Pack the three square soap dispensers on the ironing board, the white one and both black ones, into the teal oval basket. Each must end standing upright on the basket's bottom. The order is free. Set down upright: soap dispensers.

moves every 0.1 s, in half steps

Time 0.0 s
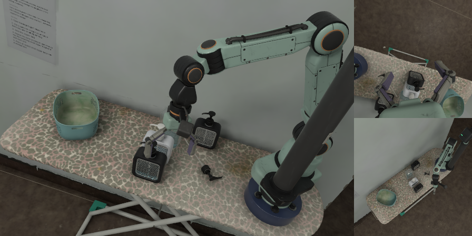C540 R516619360496598478405490469092e580545382

R500500500500500500464
R501506513506498505500
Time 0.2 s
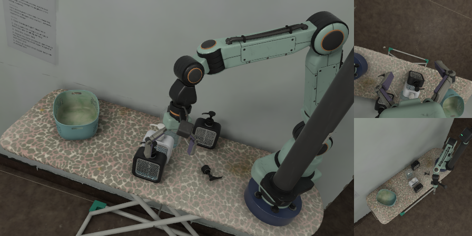C540 R516619360496598479405490469089e580545382

R501516536513496512500
R501522553523492519500
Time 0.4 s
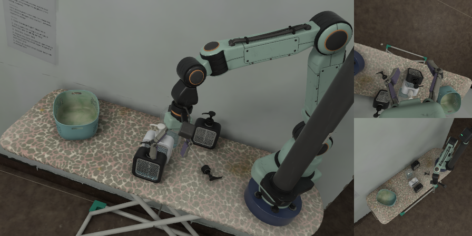C540 R516620364492598483407487467058e581544381

R502524558528490523500
R503524557532490524500
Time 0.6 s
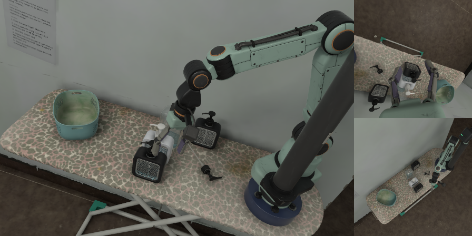C540 R516623370485599492409483462056e584543381

R504522552534490525500
R503520550535490523500
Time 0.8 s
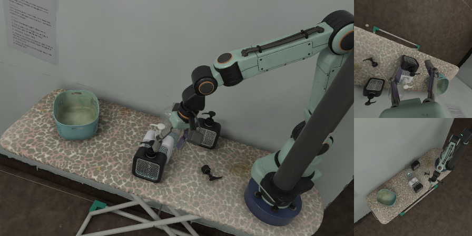C540 R517625375477597502412480457056e586542380

R503518547535488523500
R503518547536490522500
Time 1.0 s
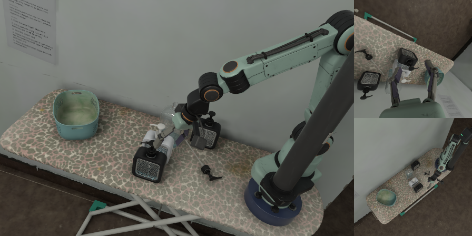C540 R517627379469594512415479452056e588542379

R503516544536490522500
R503516544535490520500
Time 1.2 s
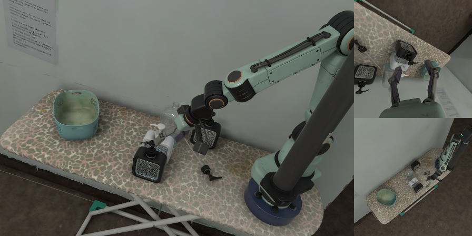C540 R517628383462590522418479447056e589542379

R501516543535490520500
R501516543536492519500
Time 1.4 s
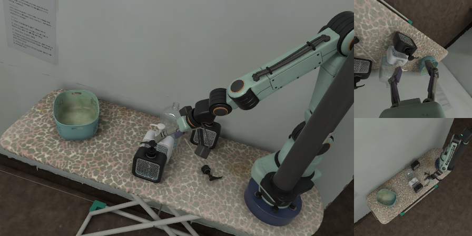C540 R517630387456584531421480442056e588542378

R502516541537492520500
R503518544537492520500e467512491
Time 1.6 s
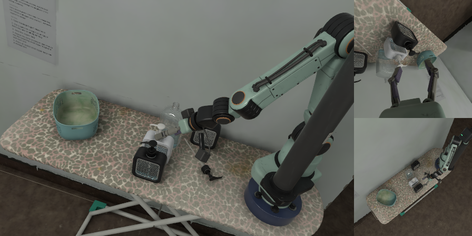C540 R517631391449577539424482437056e587542377

R503518544539492518500e457516491
R501518546537494517500e445522487
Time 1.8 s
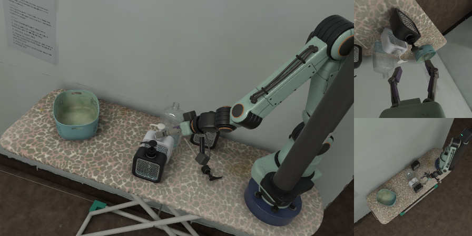C540 R517633395445570545426485434056e583544376

R503518547537494517500e436530483
R502520551537496517500e424542479
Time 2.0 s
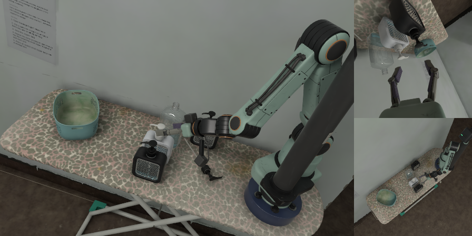C540 R518635400439559554429490431056e577546375

R502522556540496517500e410556477
R502524556537496514500e408566477
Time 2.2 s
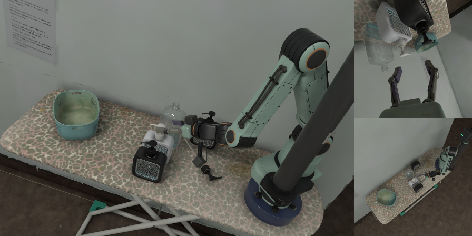C540 R518637406436548560430495429056e569551372

R504522552531496512500
R502516538521498508500
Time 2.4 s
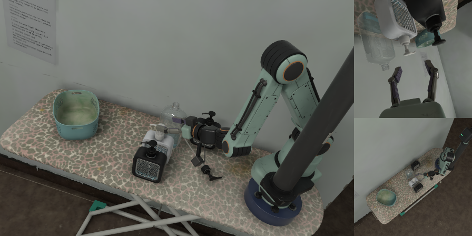C540 R518639411433540563431499428056e561557370

R500508520
hold
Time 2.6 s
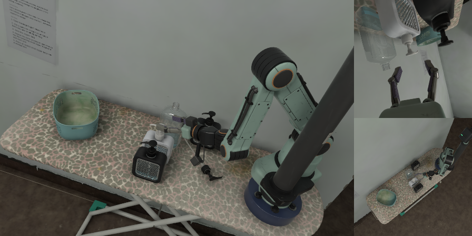C540 R518640412433538564431500427056e557561369

hold
R500504500
R498520503
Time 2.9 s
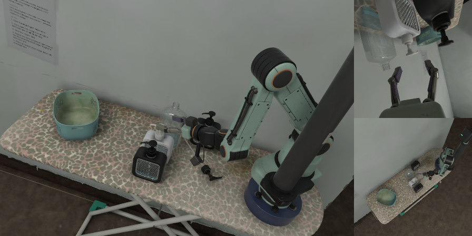C540 R518640412433538564431500428056e557561369

R494538508
R492552511
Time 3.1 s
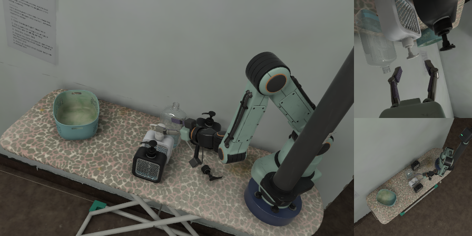C540 R517643413433538564431500428056e554565368

R490558510
R490554510
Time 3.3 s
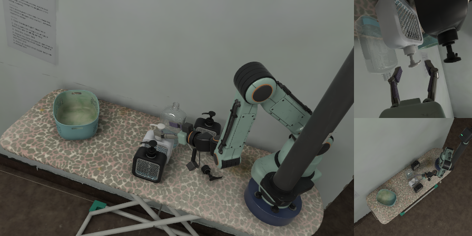C540 R516648414433538564431500428056e549571368

R491546509e471552486
R494536508
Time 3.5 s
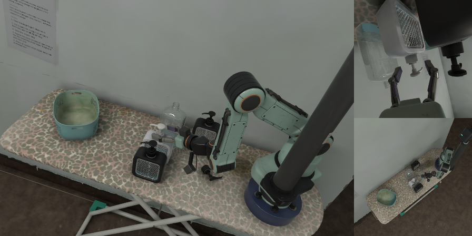C540 R515653415433537564431500428056e546576367

R495526504
R498514503
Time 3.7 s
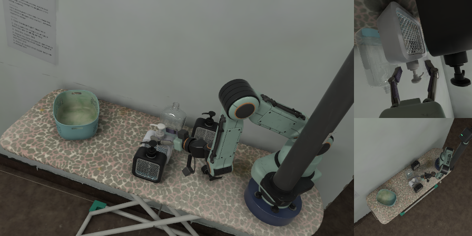C540 R515656415433537564431500428056e545579366

R499506502
hold
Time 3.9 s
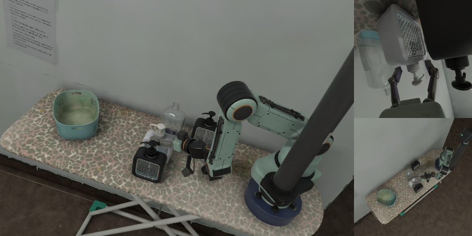C540 R515656415433537564431500428056e544580366

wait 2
R500500500500500500460
hold
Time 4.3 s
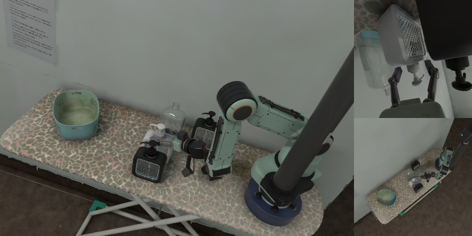C540 R515657415433538564431500428056e544580366

hold
hold
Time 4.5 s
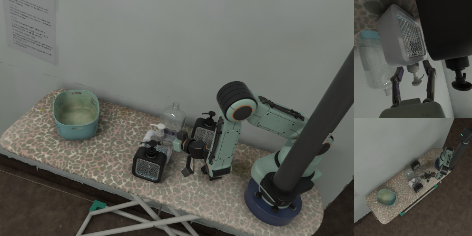C540 R515657415433537564431500428040e544580366

hold
hold
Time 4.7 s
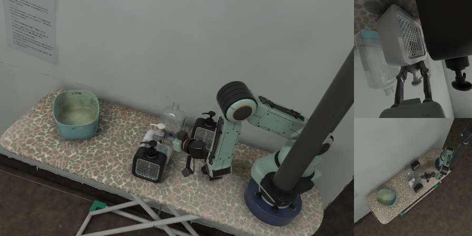C540 R515657415433537564431500428028e544580366

R500486500
R497462500500498500500
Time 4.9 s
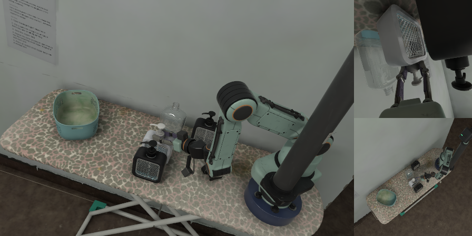C540 R515656415433538564431500428028e545579366

R488434503500494500500
R470414508500486500500
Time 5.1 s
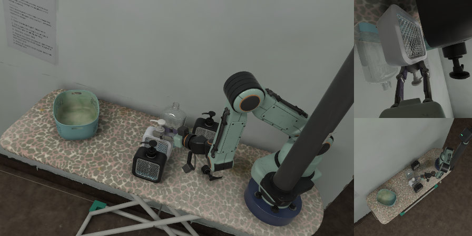C540 R514651415432538563432500427028e548573368

R447410516500478500500
R424416523499470502500
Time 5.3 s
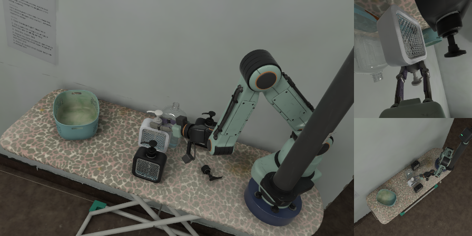C540 R510642417429538559437500423028e555562375

R408428532499466502500
R399438537502462501500
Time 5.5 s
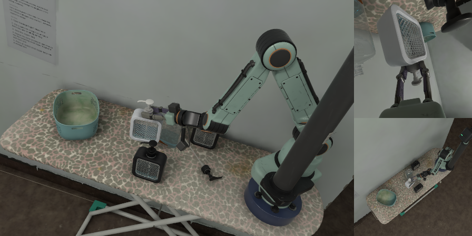C540 R501636419423539551445500417028e561556384

R394448544502462501500
R392456550502464501500
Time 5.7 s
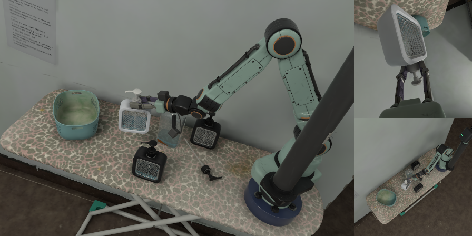C540 R491631423417538541455500411028e565553391

R394464557502470501500
R398472562502476501500
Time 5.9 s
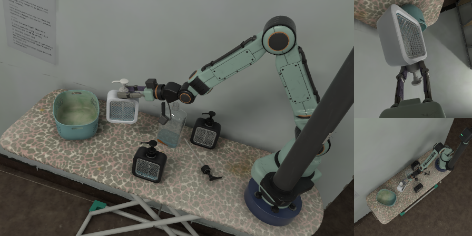C540 R481627428413537533464500407028e564555396

R401480569500486500500e459546539
R401490571
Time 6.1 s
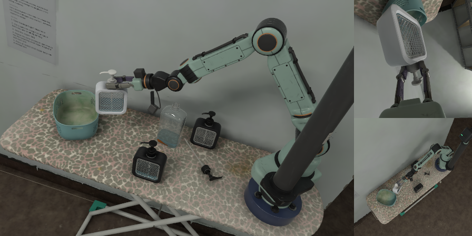C540 R472624435412537528470500405028e561559400

R400500573
R403508575500500500500
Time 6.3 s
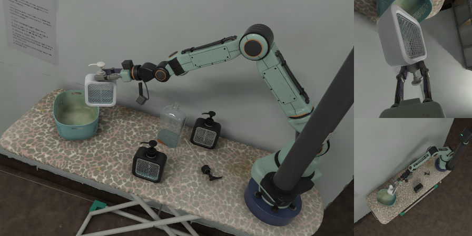C540 R462624441411537528471500404028e556565403

R405514572
R412518567
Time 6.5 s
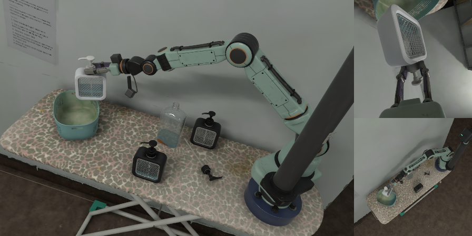C540 R453624448411537527471501404028e551574408

R422520557
R437520546
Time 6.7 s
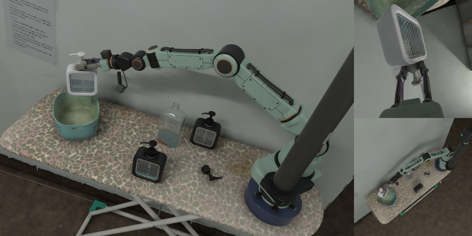C540 R445626454411537527471501404028e546584412

R458516531
hold
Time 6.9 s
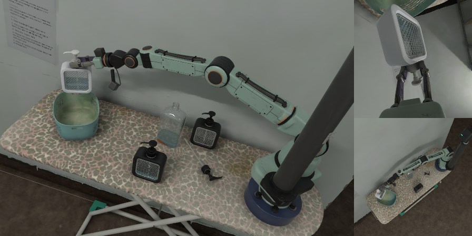C540 R440627457411537527471501404028e544594414

hold
R498504499
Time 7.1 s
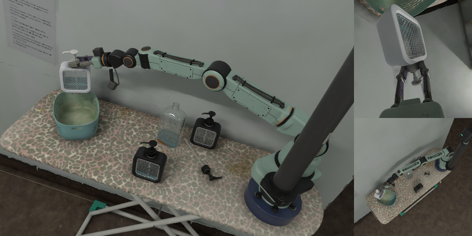C540 R440627458411537528471501404028e544596415

hold
hold
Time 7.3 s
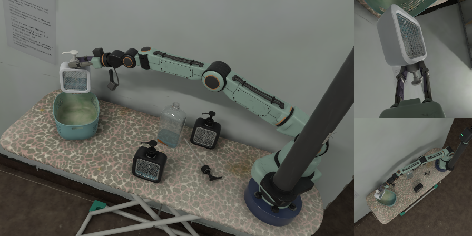C540 R439628458411537528471500404028e544596415

hold
R500524500
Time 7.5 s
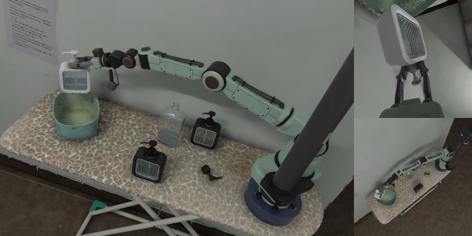C540 R439628458411537528471500404028e544596415

R500548500
R500574500
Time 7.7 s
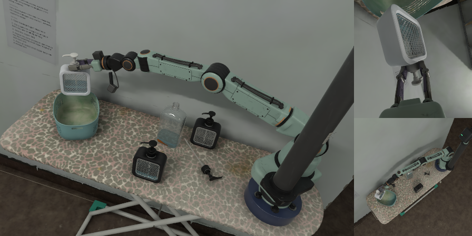C540 R439632458411537527471500404028e543599415

R500584500
R500584500
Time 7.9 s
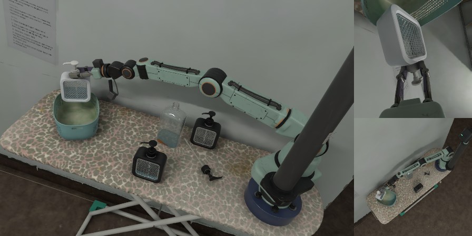C540 R439639458411537527471500404028e543603415

R500576500
R500564500
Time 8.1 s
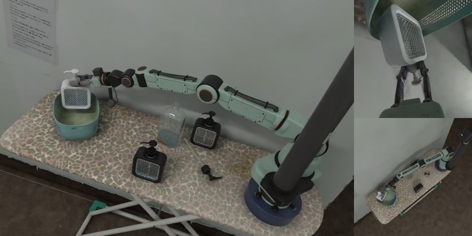C540 R439647458411537527471500404028e542609416

R500552500
R502538501
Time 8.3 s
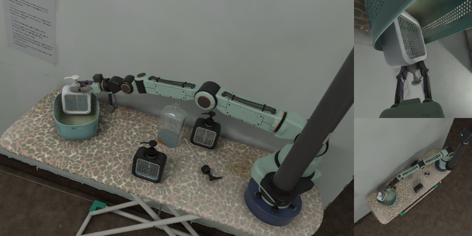C540 R439652458411537527471500404028e542615416

R502528501
R500516500
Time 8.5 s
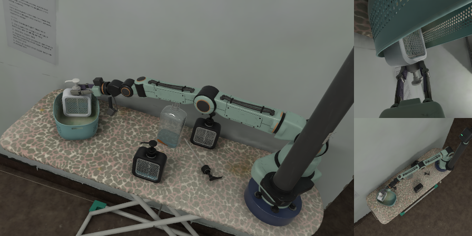C540 R439655458411537527471500404028e543618416

hold
hold
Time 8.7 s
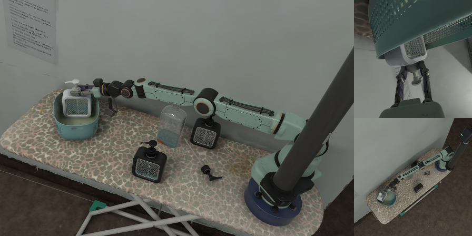C540 R439656458411537528470501404028e543619416

hold
R500502500498500499528
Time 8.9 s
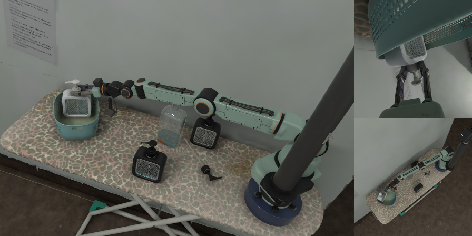C540 R439656458411537528470501404028e543619416

hold
hold
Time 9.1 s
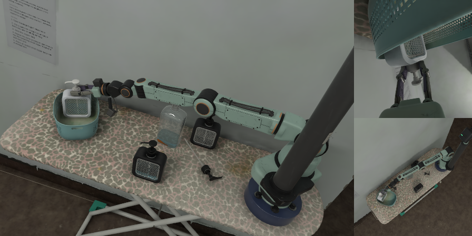C540 R439656458411537528470500404028e543620416

R501502498500500500500
hold
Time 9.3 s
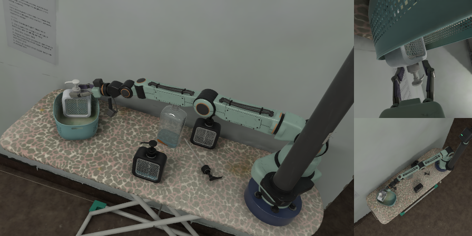C540 R439656458412538527470500404054e543620416

hold
R500500500
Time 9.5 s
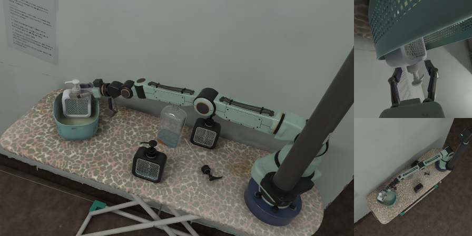C540 R439656458411537528470500404056e543619416

hold
hold
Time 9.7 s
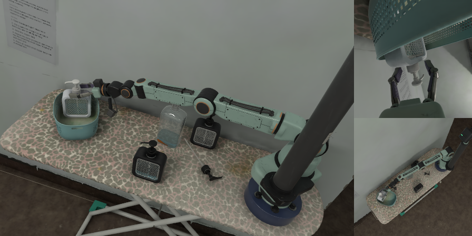C540 R439656458411537528470500404056e543619416

R510482497
R519464494
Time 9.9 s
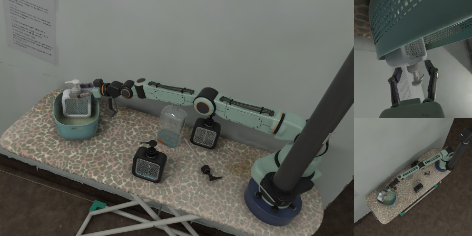C540 R440655458411537528470500404056e543616416

R532450486500498500500
R542446476500496497500
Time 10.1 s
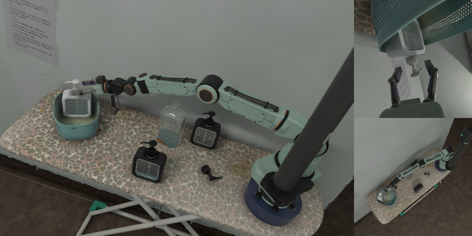C540 R442651457411537527471500404056e542605415

R553448457500492493500
R564458433501486488500
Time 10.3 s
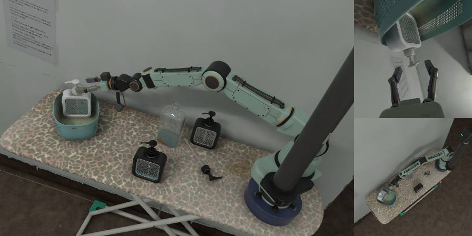C540 R447646453411539525473501404056e544593414

R570470415502480484500
R569476405501474481500
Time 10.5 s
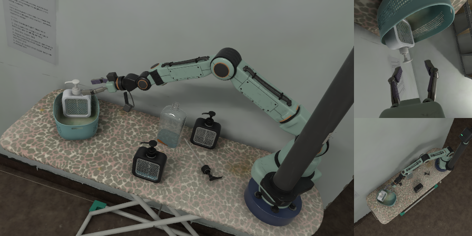C540 R454642446412542521478503402056e547582410

R567480401500468480500e534418460
R567482398501464481500
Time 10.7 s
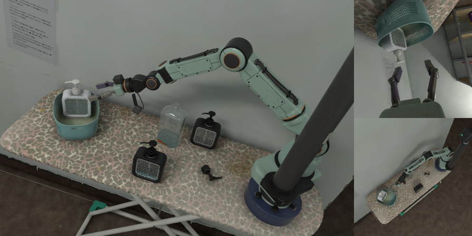C540 R461640437413548512488504401056e550573407

R569482399500462483500
R569482402499460484500
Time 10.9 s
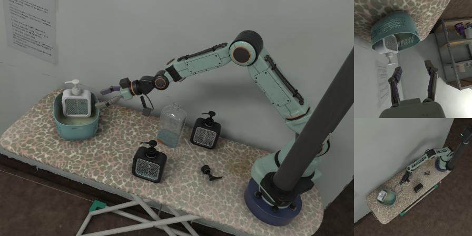C540 R467639427415553503500505400056e554567404

R573482407498458486500
R576482409498456489500
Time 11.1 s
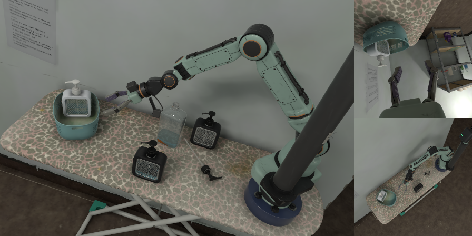C540 R474637419418556491513504401056e558562402

R584484415499456492500
R593488424498456496500
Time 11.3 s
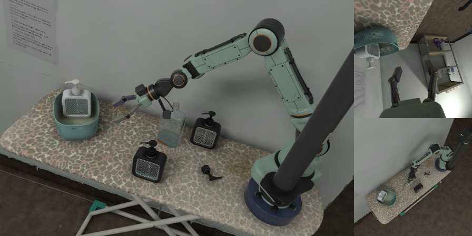C540 R482635411421559480527503404056e562558401

R602496438497458498500
R610504454496460499500
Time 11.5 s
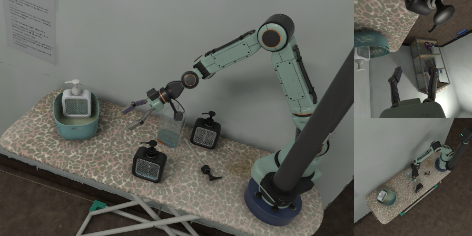C540 R492634404425559469539502408056e566555402

R610516474494466501500
R604526494495470504500
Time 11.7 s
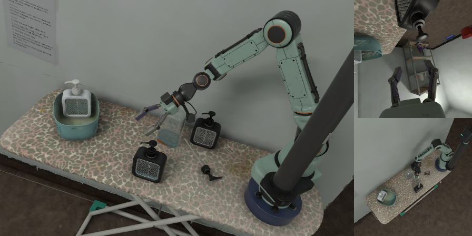C540 R502635401429558460550501413056e569554404

R587530506495476504500
R569530513496482502500
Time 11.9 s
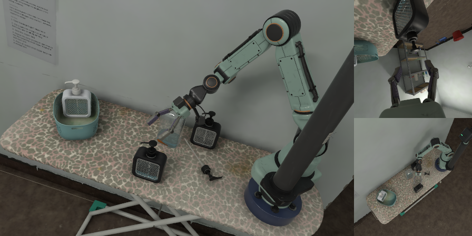C540 R511638402432557454556501417056e570555408

R546522511
R524512508
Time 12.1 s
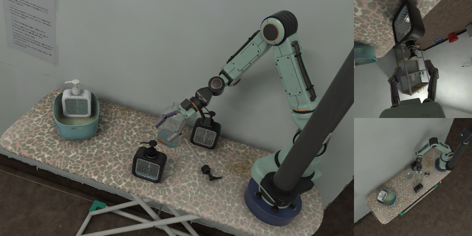C540 R516640403433556451559500419056e570556412

R508504503500498500500
hold
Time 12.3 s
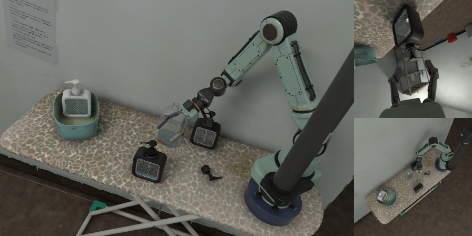C540 R517641404433556451560500420056e570557412

hold
hold
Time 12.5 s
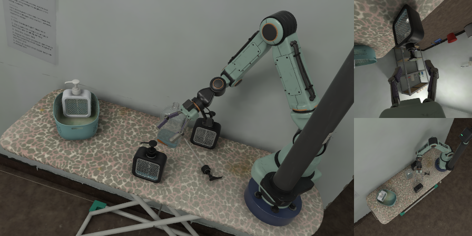C540 R517641404434556450560500420056e570557412

R490518493e480514500
R482534487e466526502
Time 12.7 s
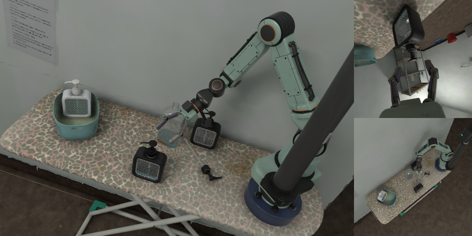C540 R516643403434556450560500420056e569557412

R476548482
R476550482
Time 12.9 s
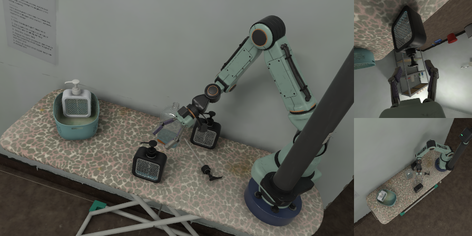C540 R514647401434556450560500420056e565561413

R476548482
R479540485
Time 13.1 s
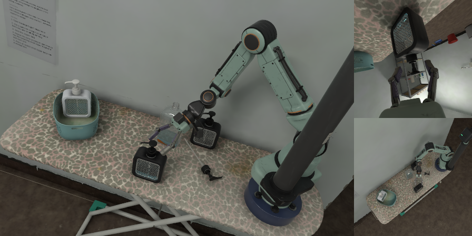C540 R512652400434556450560500420056e561564414

R484532488
R489522492
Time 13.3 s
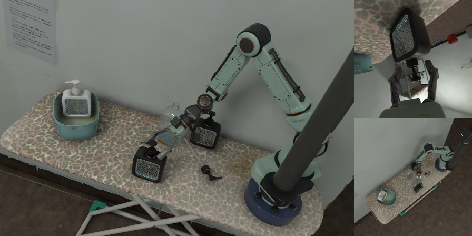C540 R510655398434556450560500420056e559567414

R494514495
hold
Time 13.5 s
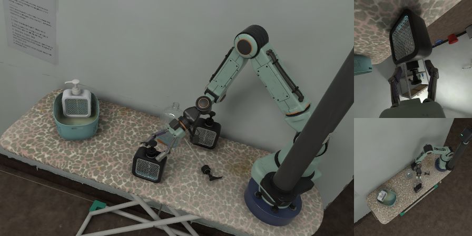C540 R509656398434556450560500420056e558568414

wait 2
R502500501500500500460
hold
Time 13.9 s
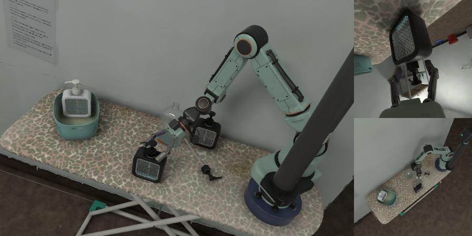C540 R509656398434556450560500420056e558569414

hold
hold
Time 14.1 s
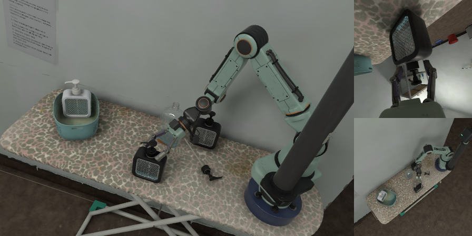C540 R510656398434556450560500420043e558569414

hold
hold
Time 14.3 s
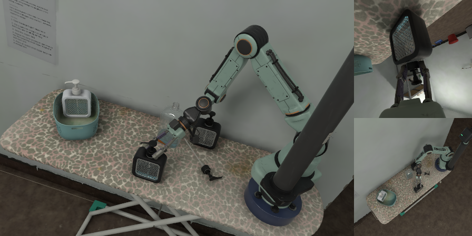C540 R510656398434556450560500420028e558569414

R498496499
R496478499
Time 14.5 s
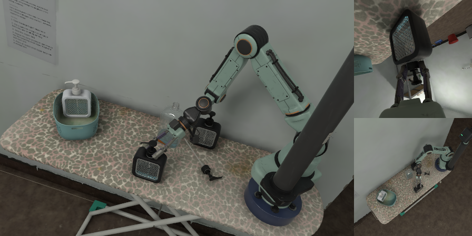C540 R510656398434556450560500420028e558568414

R486454499500502500500
R462434502500512500500
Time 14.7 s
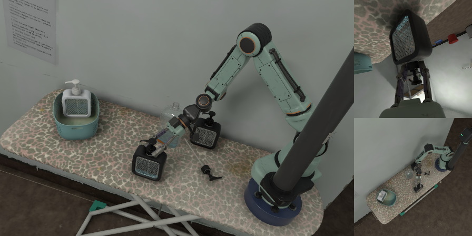C540 R509652398434556451560500420028e560566413

R435426504500522500500
R412432515500532500500
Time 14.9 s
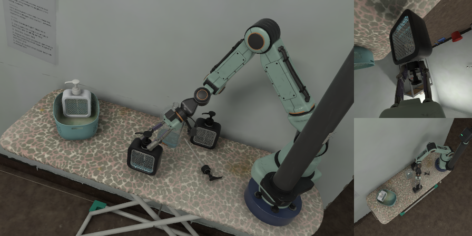C540 R503646398431556455555500416028e562561408

R403438528499538502500
R403448541499544502500
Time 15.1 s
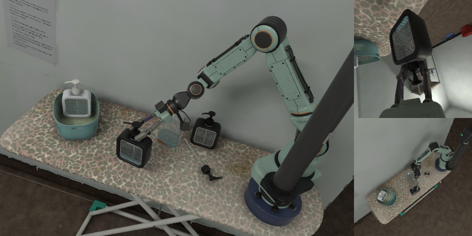C540 R494640401426556463544500410028e563558404

R409454547499546502500
R415462552502546501500
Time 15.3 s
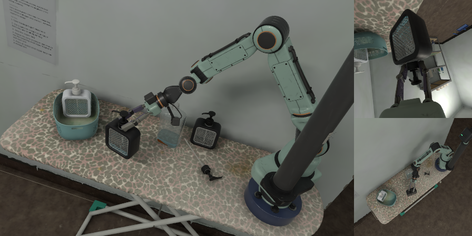C540 R485635405421556474531499405028e563557401

R420468558502544501500
R422474562500544500500
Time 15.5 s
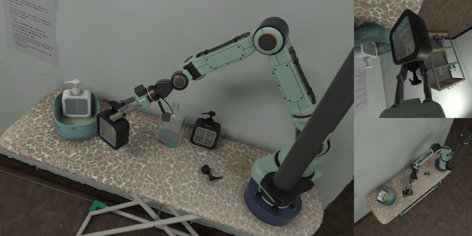C540 R479633408419556483520500402028e562557399

R424476563500546500500
R424480563500546500500e465526480
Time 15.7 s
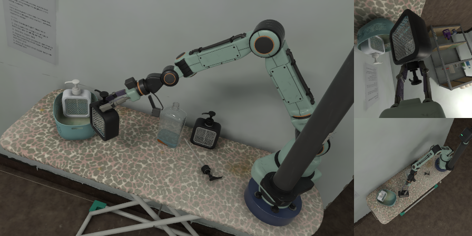C540 R470630415417556498503500400028e560559398

R422484567502546501500
R417488570500546500500
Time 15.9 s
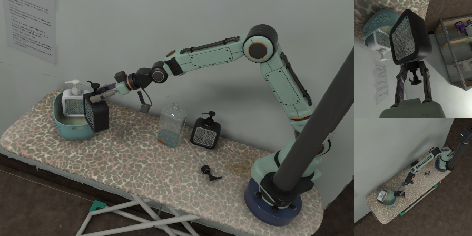C540 R464628420417556507491500400028e556562396

R411490571500544500500
R409496567500540500500
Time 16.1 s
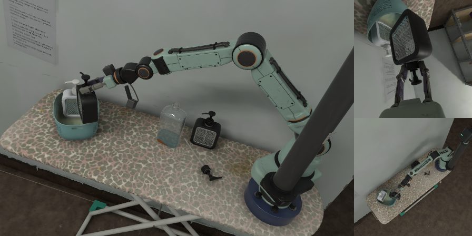C540 R454627428420556522474499404028e551568396

R411500561503534500500
R423504551503526500500
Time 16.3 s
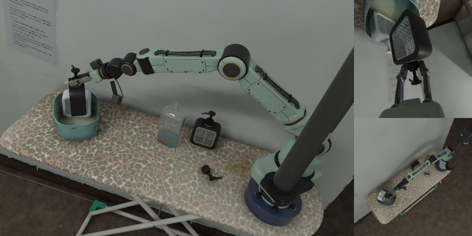C540 R445627434423556531463500407028e545577397

R443504538500518500500
R468504524500510500500
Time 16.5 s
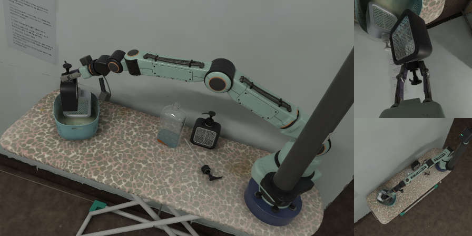C540 R439627437425556536456500410028e540588399

hold
hold
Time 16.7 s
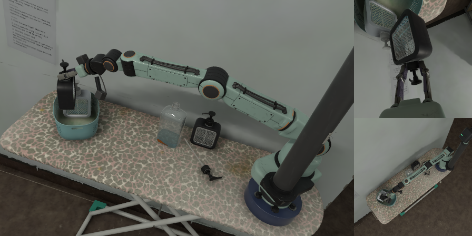C540 R438627438426556537455500411028e539593399

hold
hold
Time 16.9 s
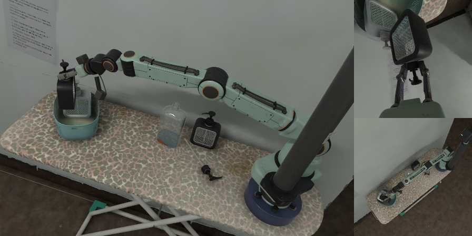C540 R437627438426556537455500411028e539593399

R500524500
R500548500
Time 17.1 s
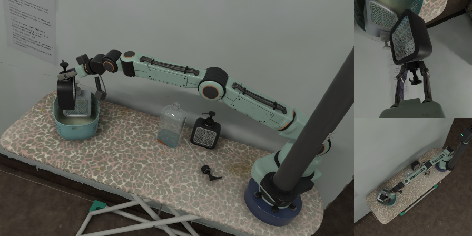C540 R437628439426556537455500411028e539593399

R500574500
R500582500
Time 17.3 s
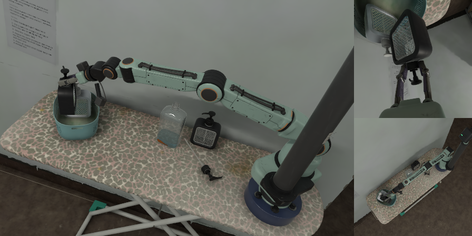C540 R437635439426556537455500411028e538596399

R501584498
R501576498
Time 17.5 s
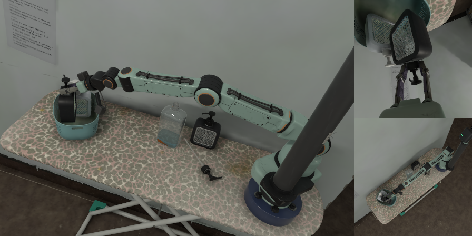C540 R437643438426556537455500411028e538600400

R500564500
R502552501
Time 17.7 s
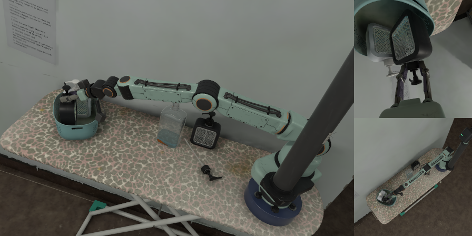C540 R437649438426556537455500411028e537604400

R502538501
R500526500
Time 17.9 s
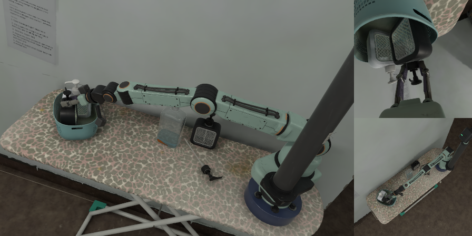C540 R438654438426556537455500411028e537606400

R500514500
hold
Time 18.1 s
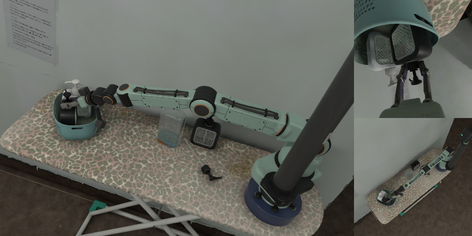C540 R437655438426556537455500411028e537608400

hold
hold
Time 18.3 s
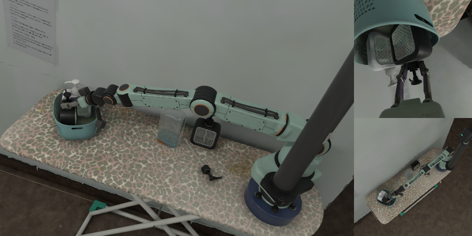C540 R437655438426555537455500411028e537607400

R500500500500500500500
hold
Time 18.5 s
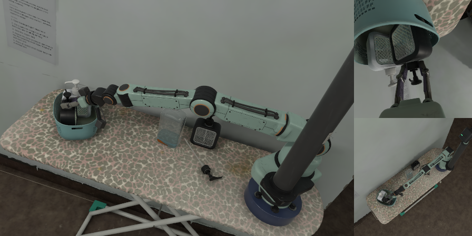C540 R437655438426555537455500411028e537607400

hold
hold
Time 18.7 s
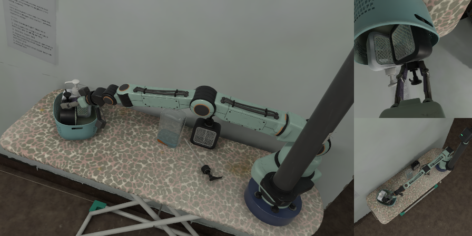C540 R437655438426555537455500411028e537607400

R500500500500500500528
hold
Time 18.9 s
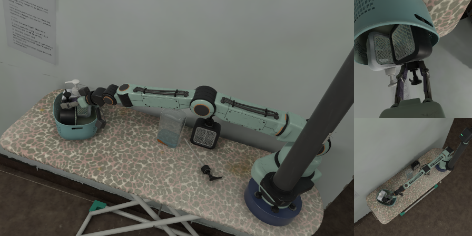C540 R437655438426555537455500411028e537607400

hold
hold
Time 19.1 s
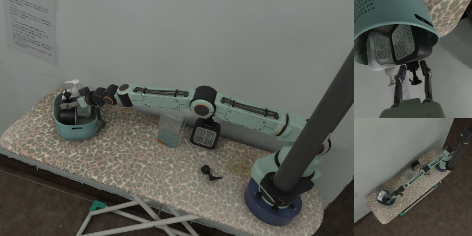C540 R437655438426555537455500411042e537607400

hold
hold
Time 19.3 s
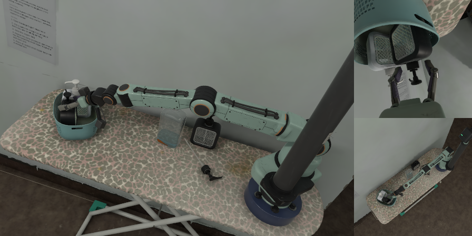C540 R437655438426555537455500411056e537607400

hold
hold
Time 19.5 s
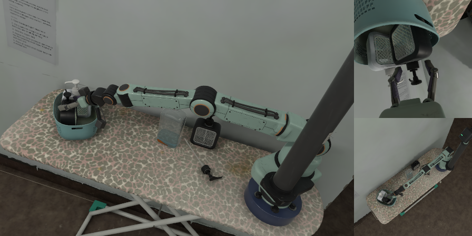C540 R437655438426555537455500411056e537607400

R512480494
R528458486498502499500
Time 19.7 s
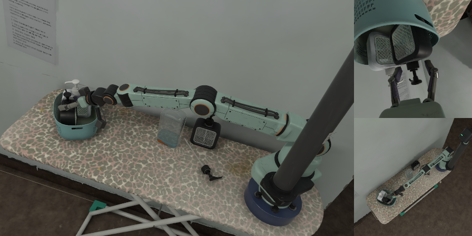C540 R438654438426555538455500411056e537605400

R549436477498506496500
R570430472495510494500
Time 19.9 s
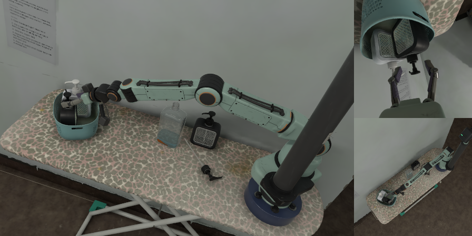C540 R442648436427556538454500411056e538594397

R591440470493518492500
R605456468490526490500
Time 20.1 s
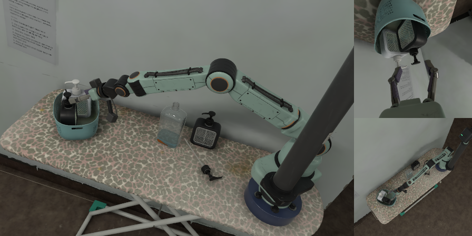C540 R450642434430558540450499414056e542581394

R615476465489534487500
R618490464489538487500
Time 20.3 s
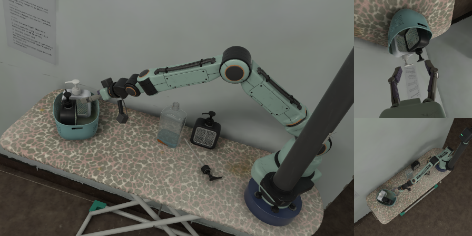C540 R461639431436562545441498419056e547572391

R618500464491540489500
R614506466493542490500
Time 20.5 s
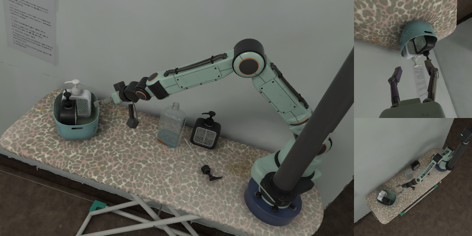C540 R472639427444566551431498427056e551566387

R609508466495544489500
R605510465497544490500
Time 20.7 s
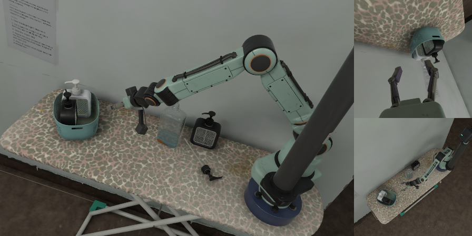C540 R482640424454568556422499437056e555562384

R602512465500546493500
R601512467502546494500
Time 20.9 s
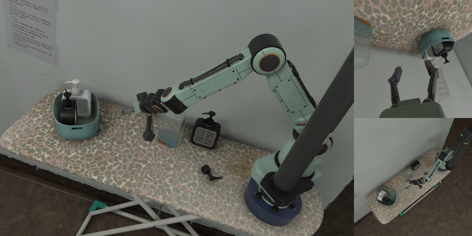C540 R492640421464570562414501449056e557560381

R600514469505546496500
R601512470507544498500
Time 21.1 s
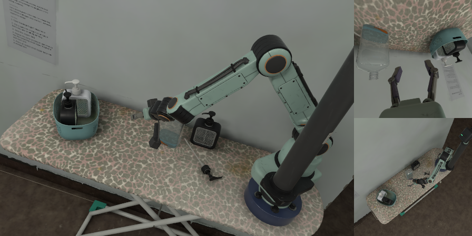C540 R502642418474569567408502462056e558559378

R604512469508544499500
R606512473511544498500
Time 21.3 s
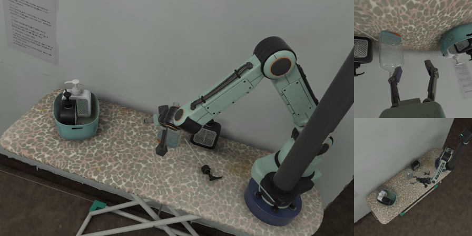C540 R511643416484568572403503475056e559558375

R611514477514544501500
R615514482517542500500
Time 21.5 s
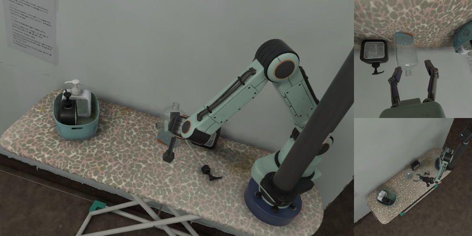C540 R522644413494564576401504488056e559559373

R620514496519540501500e497508473
R619512510519538501500
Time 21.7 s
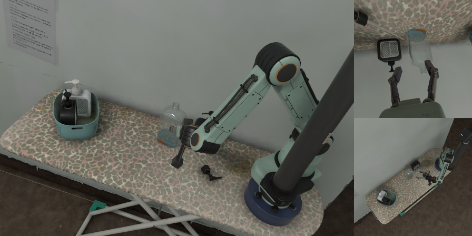C540 R533645413503560580400504501056e559559371

R608510532518532503500
R589510548515526503500
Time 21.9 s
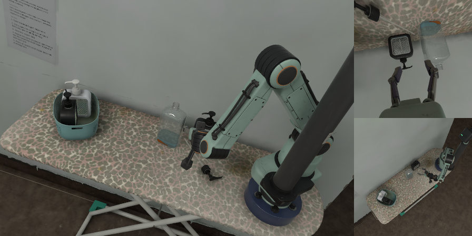C540 R543646415511555583401502512056e558560370

R564508554512518501500
R543506549507514500500
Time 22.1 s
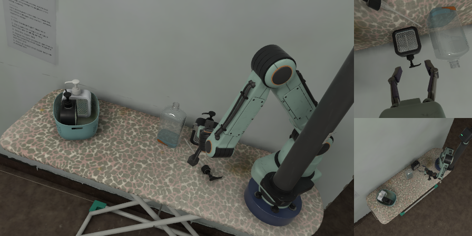C540 R550647421516552584402501519056e557561372

R522502531504508501500
hold
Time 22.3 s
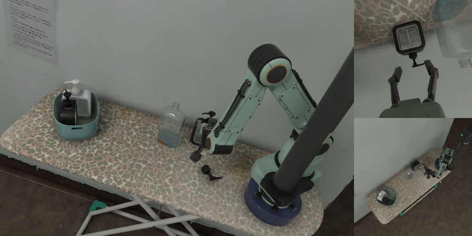C540 R553647424519550584402500522056e556561373

hold
hold
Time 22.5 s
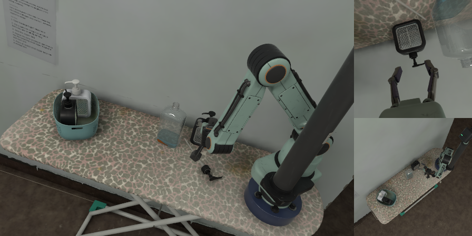C540 R553647424519550584402500522056e556562373

R503510517
R507520535
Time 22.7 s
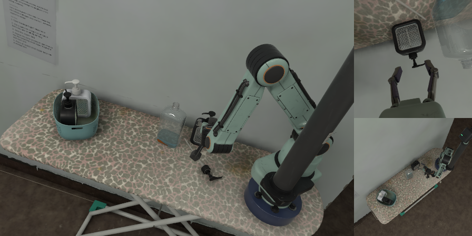C540 R553648426519550584402500522056e555562374

R512528548
R513530549
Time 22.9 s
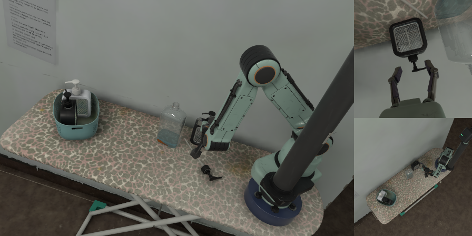C540 R554651431519550584402500522056e553564376

R511528545
R509524539
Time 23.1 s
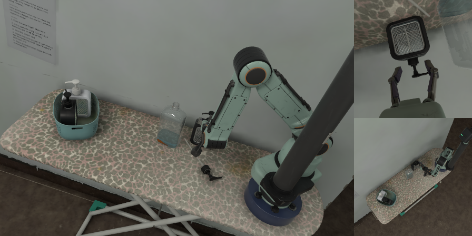C540 R555654435519550584402500522056e551567379

R506518532
R505514524
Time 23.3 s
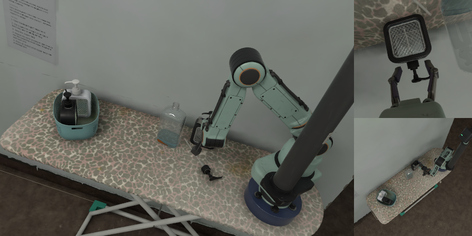C540 R556655438519550584402500522056e549569381

hold
R501502506
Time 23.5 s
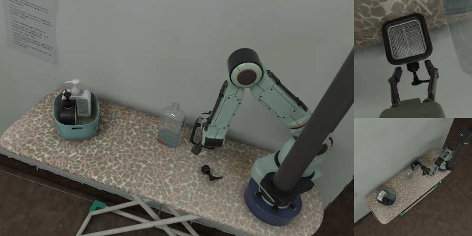C540 R556656439519550584402500522056e548570382

hold
hold
hold
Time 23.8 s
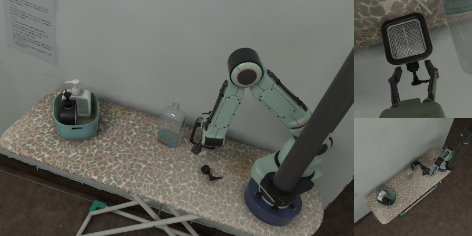C540 R556656439519550584402500522056e548570382

R500500500500500500460
hold
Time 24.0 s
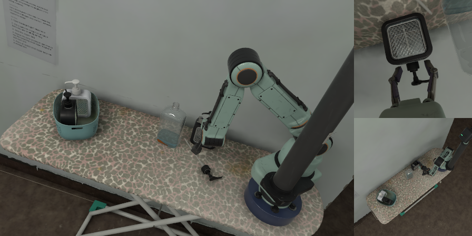C540 R556656439519550584402500522049e548569382

hold
hold
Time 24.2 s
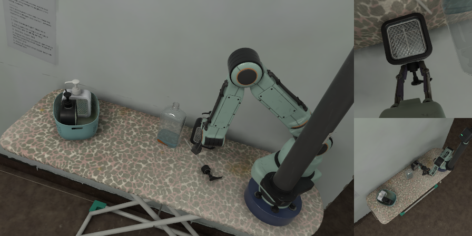C540 R556656439519550584402500522028e548569382

hold
hold
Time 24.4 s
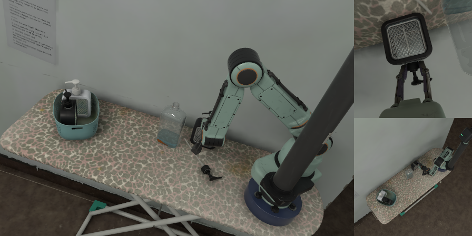C540 R556656439519550584402500522028e548570382

R503486500
R506460502
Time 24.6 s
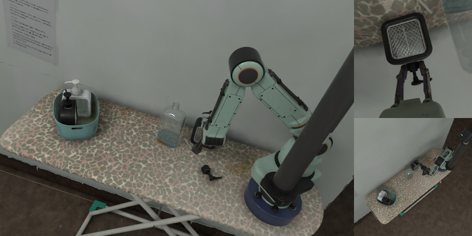C540 R556655439519550584402500522028e549569382

R512428507
R521402513
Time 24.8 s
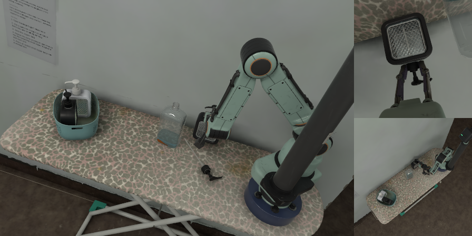C540 R557647440519551584402500522028e553563382

R523386516
R519378521501496498500
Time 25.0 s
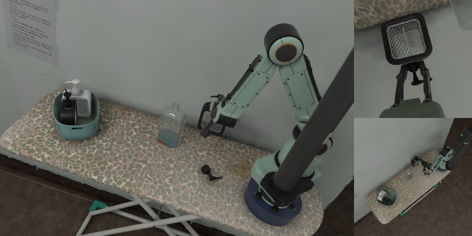C540 R560636442519551584402500522028e563554383

R506376522501488498500
R494376522503478500500
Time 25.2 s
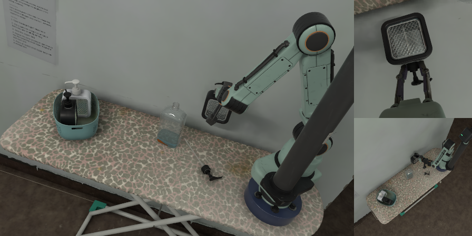C540 R560624444515551585401500517028e575546384

R475382521502468501500
R454390519502460501500
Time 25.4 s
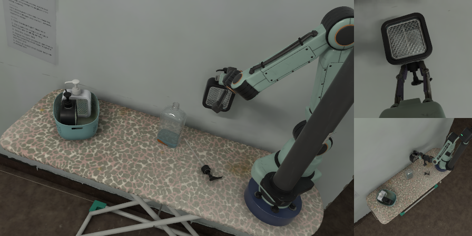C540 R557613446505551586400500506028e588542384

R435406517500456500500
R422424515501456498500
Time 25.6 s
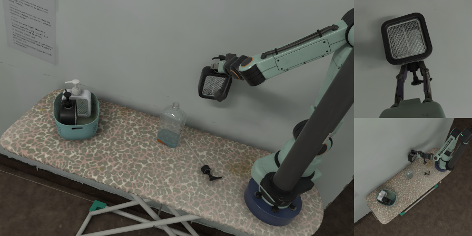C540 R551605447493551586400500492028e598540384

R415442512503456500500
R411456507502456501500
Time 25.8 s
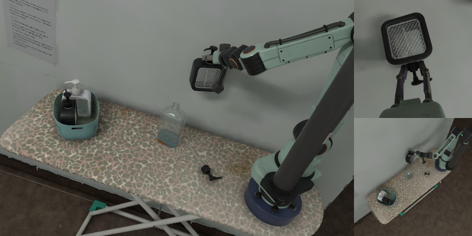C540 R543599448481550584402500478028e600539385

R410470504502454501500
R409480503500454500500
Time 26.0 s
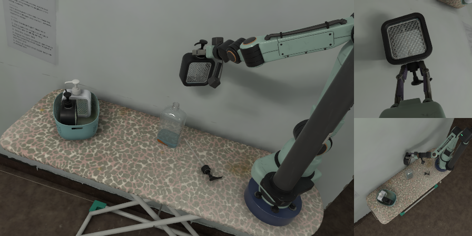C540 R534597448469550581407500464028e601539385

R410490501500454500500
R411496500499456502500
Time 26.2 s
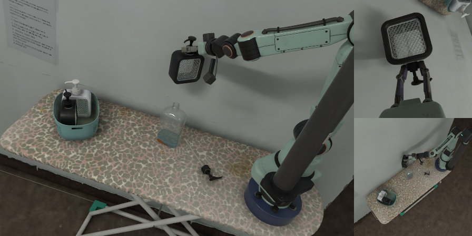C540 R526596449457550575413500451028e600540385

R412504498499456502500
R414508496500456500500
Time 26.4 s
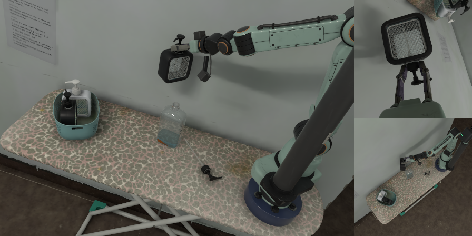C540 R517596448447550569421500439028e597540386

R415512498500454500500
R416514496500454500500
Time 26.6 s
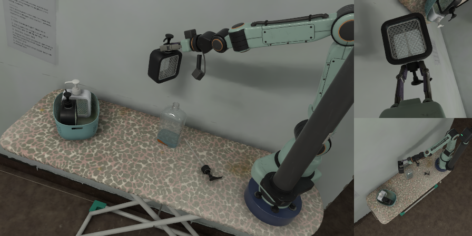C540 R509597448437550560431500428028e594541388

R416518496498454499500
R416522493498456499500
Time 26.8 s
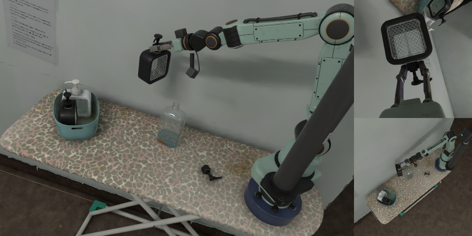C540 R501598448430550550442501418028e589542390

R416526493498456499500
R416528493499456502500e431530534
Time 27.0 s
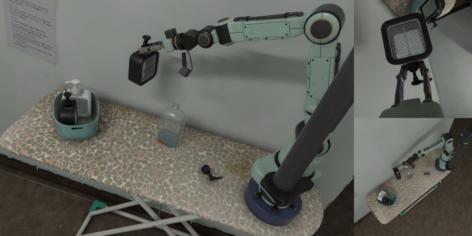C540 R493600447423550540454501411028e584544392

R415532495499454502500
R414534492500454500500
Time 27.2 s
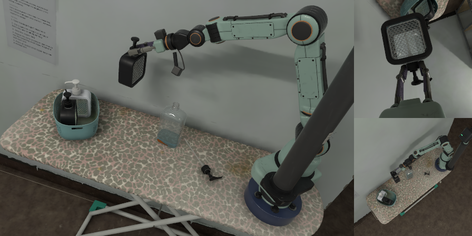C540 R485603446418550528468500405028e577547396

R411540492498454499500
R411544490498456499500
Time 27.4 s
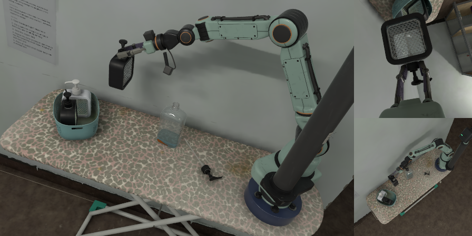C540 R477606446415550516482501402028e570552401

R407552492497456500500
R404558489497456500500
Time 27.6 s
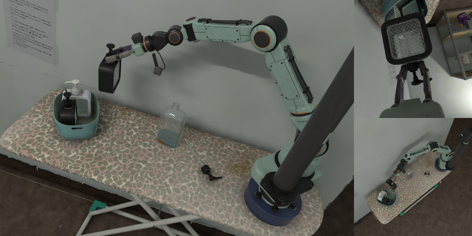C540 R468611445413550503496501400028e563559406

R405566488498458499500
R412572488498462499500
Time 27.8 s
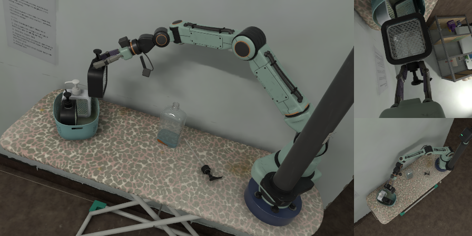C540 R459616443414551492510501401028e557569413

R429570488497470500500
R450562491497478500500
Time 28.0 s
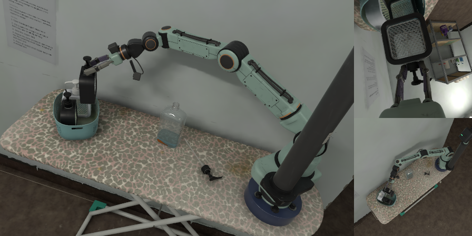C540 R453623442415550483520500402028e551582419

R470546493499488502500
R487526498500494500500
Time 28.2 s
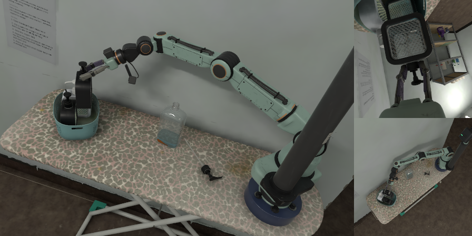C540 R450627442416550480523500403028e549592422

hold
hold
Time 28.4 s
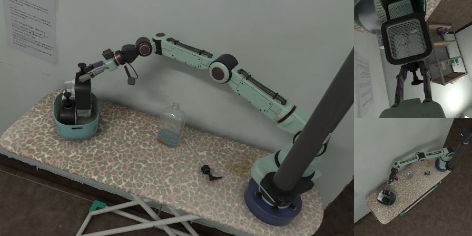C540 R450627442416550480524500403028e549594423

hold
R500522500
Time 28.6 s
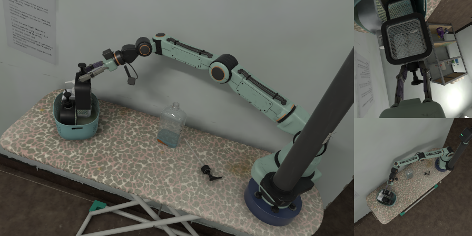C540 R450627442416550480524500403028e549594423

R500548500
R500572500
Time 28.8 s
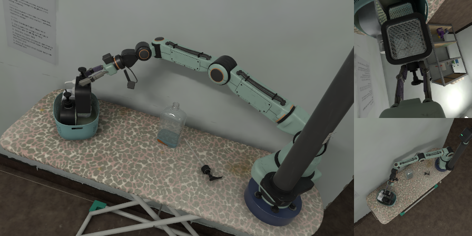C540 R450633442416550480524500403028e549595423

R500584500
R500584500
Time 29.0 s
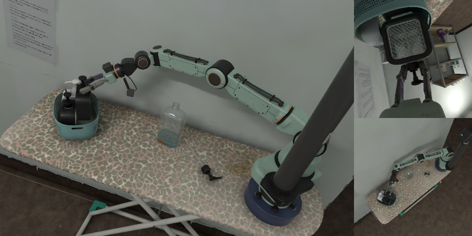C540 R450641442416550480524500403028e548599423

R500576500
R500564500
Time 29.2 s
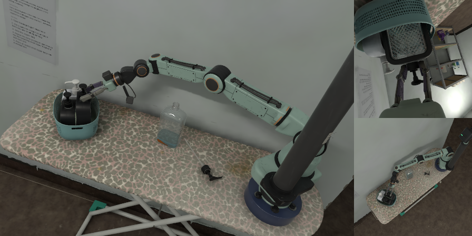C540 R450648442416550480524500403028e547604424

R500552500
R500540500
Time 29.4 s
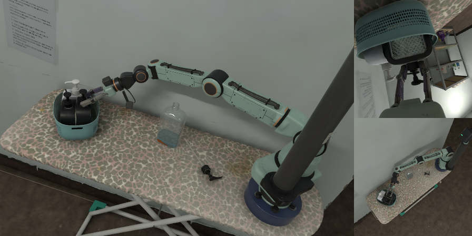C540 R450653442416550480524500403028e547608424

R500528500
R500516500
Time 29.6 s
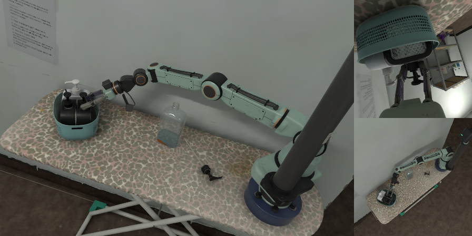C540 R450655442416550480524500403028e547610424

hold
hold
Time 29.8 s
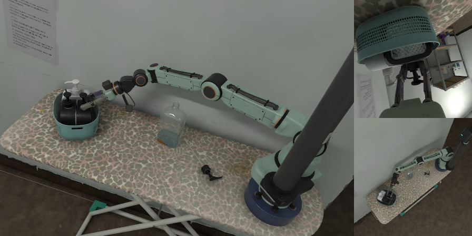C540 R450655442416550480524500403028e547611424

R500502500500500500510
R500502500500500500508
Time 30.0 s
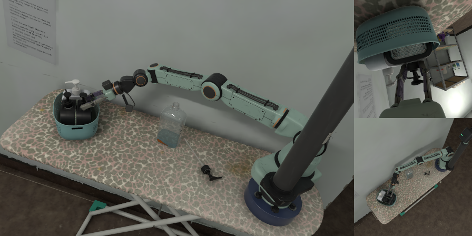C540 R450655442416550480524500403028e547611424

hold
hold
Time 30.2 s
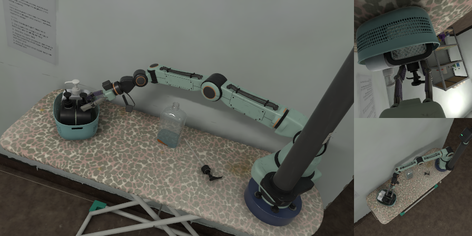C540 R450655442416550480524500403036e547611424

R504498501
R524486505
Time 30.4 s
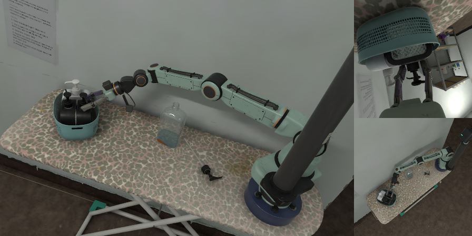C540 R450655442416550480524500403036e547610424

R546470511
R559452514
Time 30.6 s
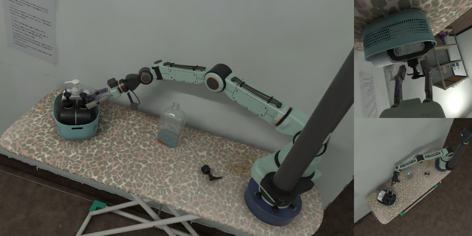C540 R455652443416550480523500403036e548603424

R561438515
R552416506e522406484
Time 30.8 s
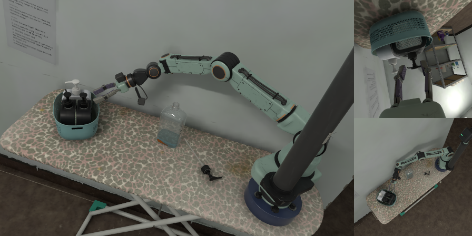C540 R461646445416550480523500403036e550593424

R544398497
R540396479
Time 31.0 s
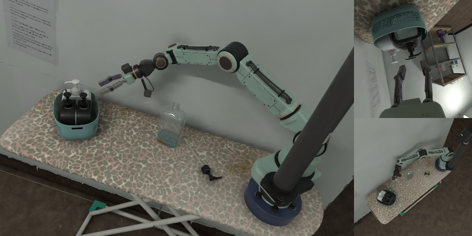C540 R465636444416550480523500403036e552584422

R541408468
R538432468
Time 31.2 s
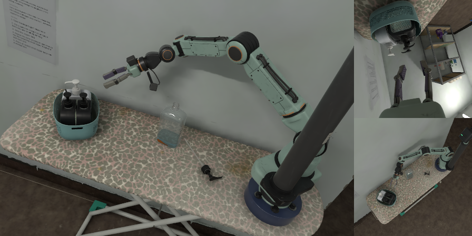C540 R469628441416550480523500403036e555575418

R533452475
R521474485
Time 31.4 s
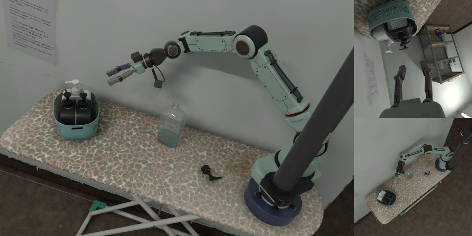C540 R472624439416550480523500403036e558569415

hold
hold
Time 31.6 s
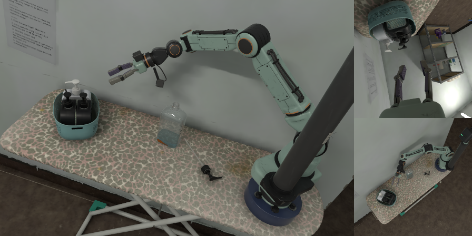C540 R472623438416550480523500403036e559568415

hold
R500500500500500500540
R500500500500500500540
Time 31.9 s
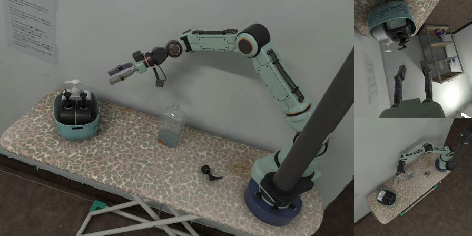C540 R472623438416550480524500403036e559568415

R500500500500500500540
R500500500500500500540
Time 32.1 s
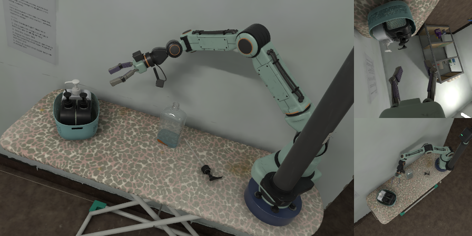C540 R472623438416550480524500403062e559568415

R500500500500500500530
hold
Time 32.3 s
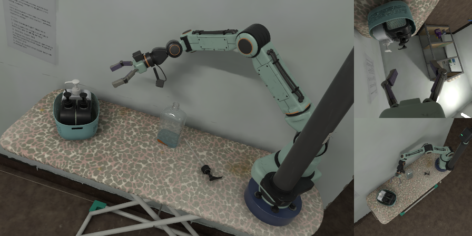C540 R472623438416550480524500403076e559568415

hold
hold
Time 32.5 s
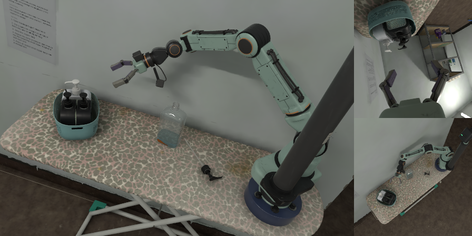C540 R472623438416550480524500403087e559568415

hold
hold
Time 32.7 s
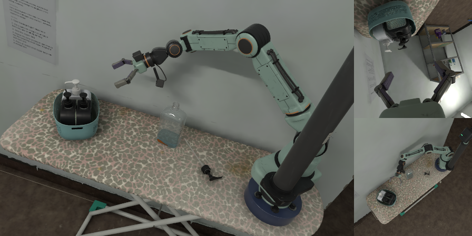C540 R472623438416550480524500403092e559568415

hold
hold
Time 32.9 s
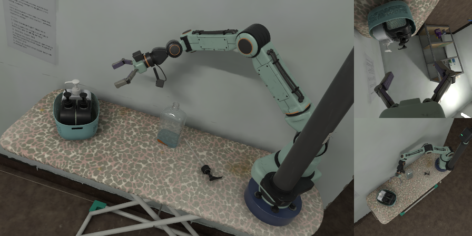C540 R472623438416550480524500403092e559568415

hold
hold
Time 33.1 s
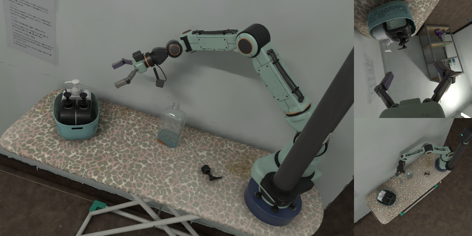C540 R472623438416550480524500403092e559568415

hold
hold
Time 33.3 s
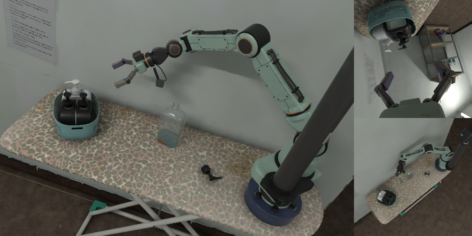C540 R472623438416550480524500403092e559568415

done
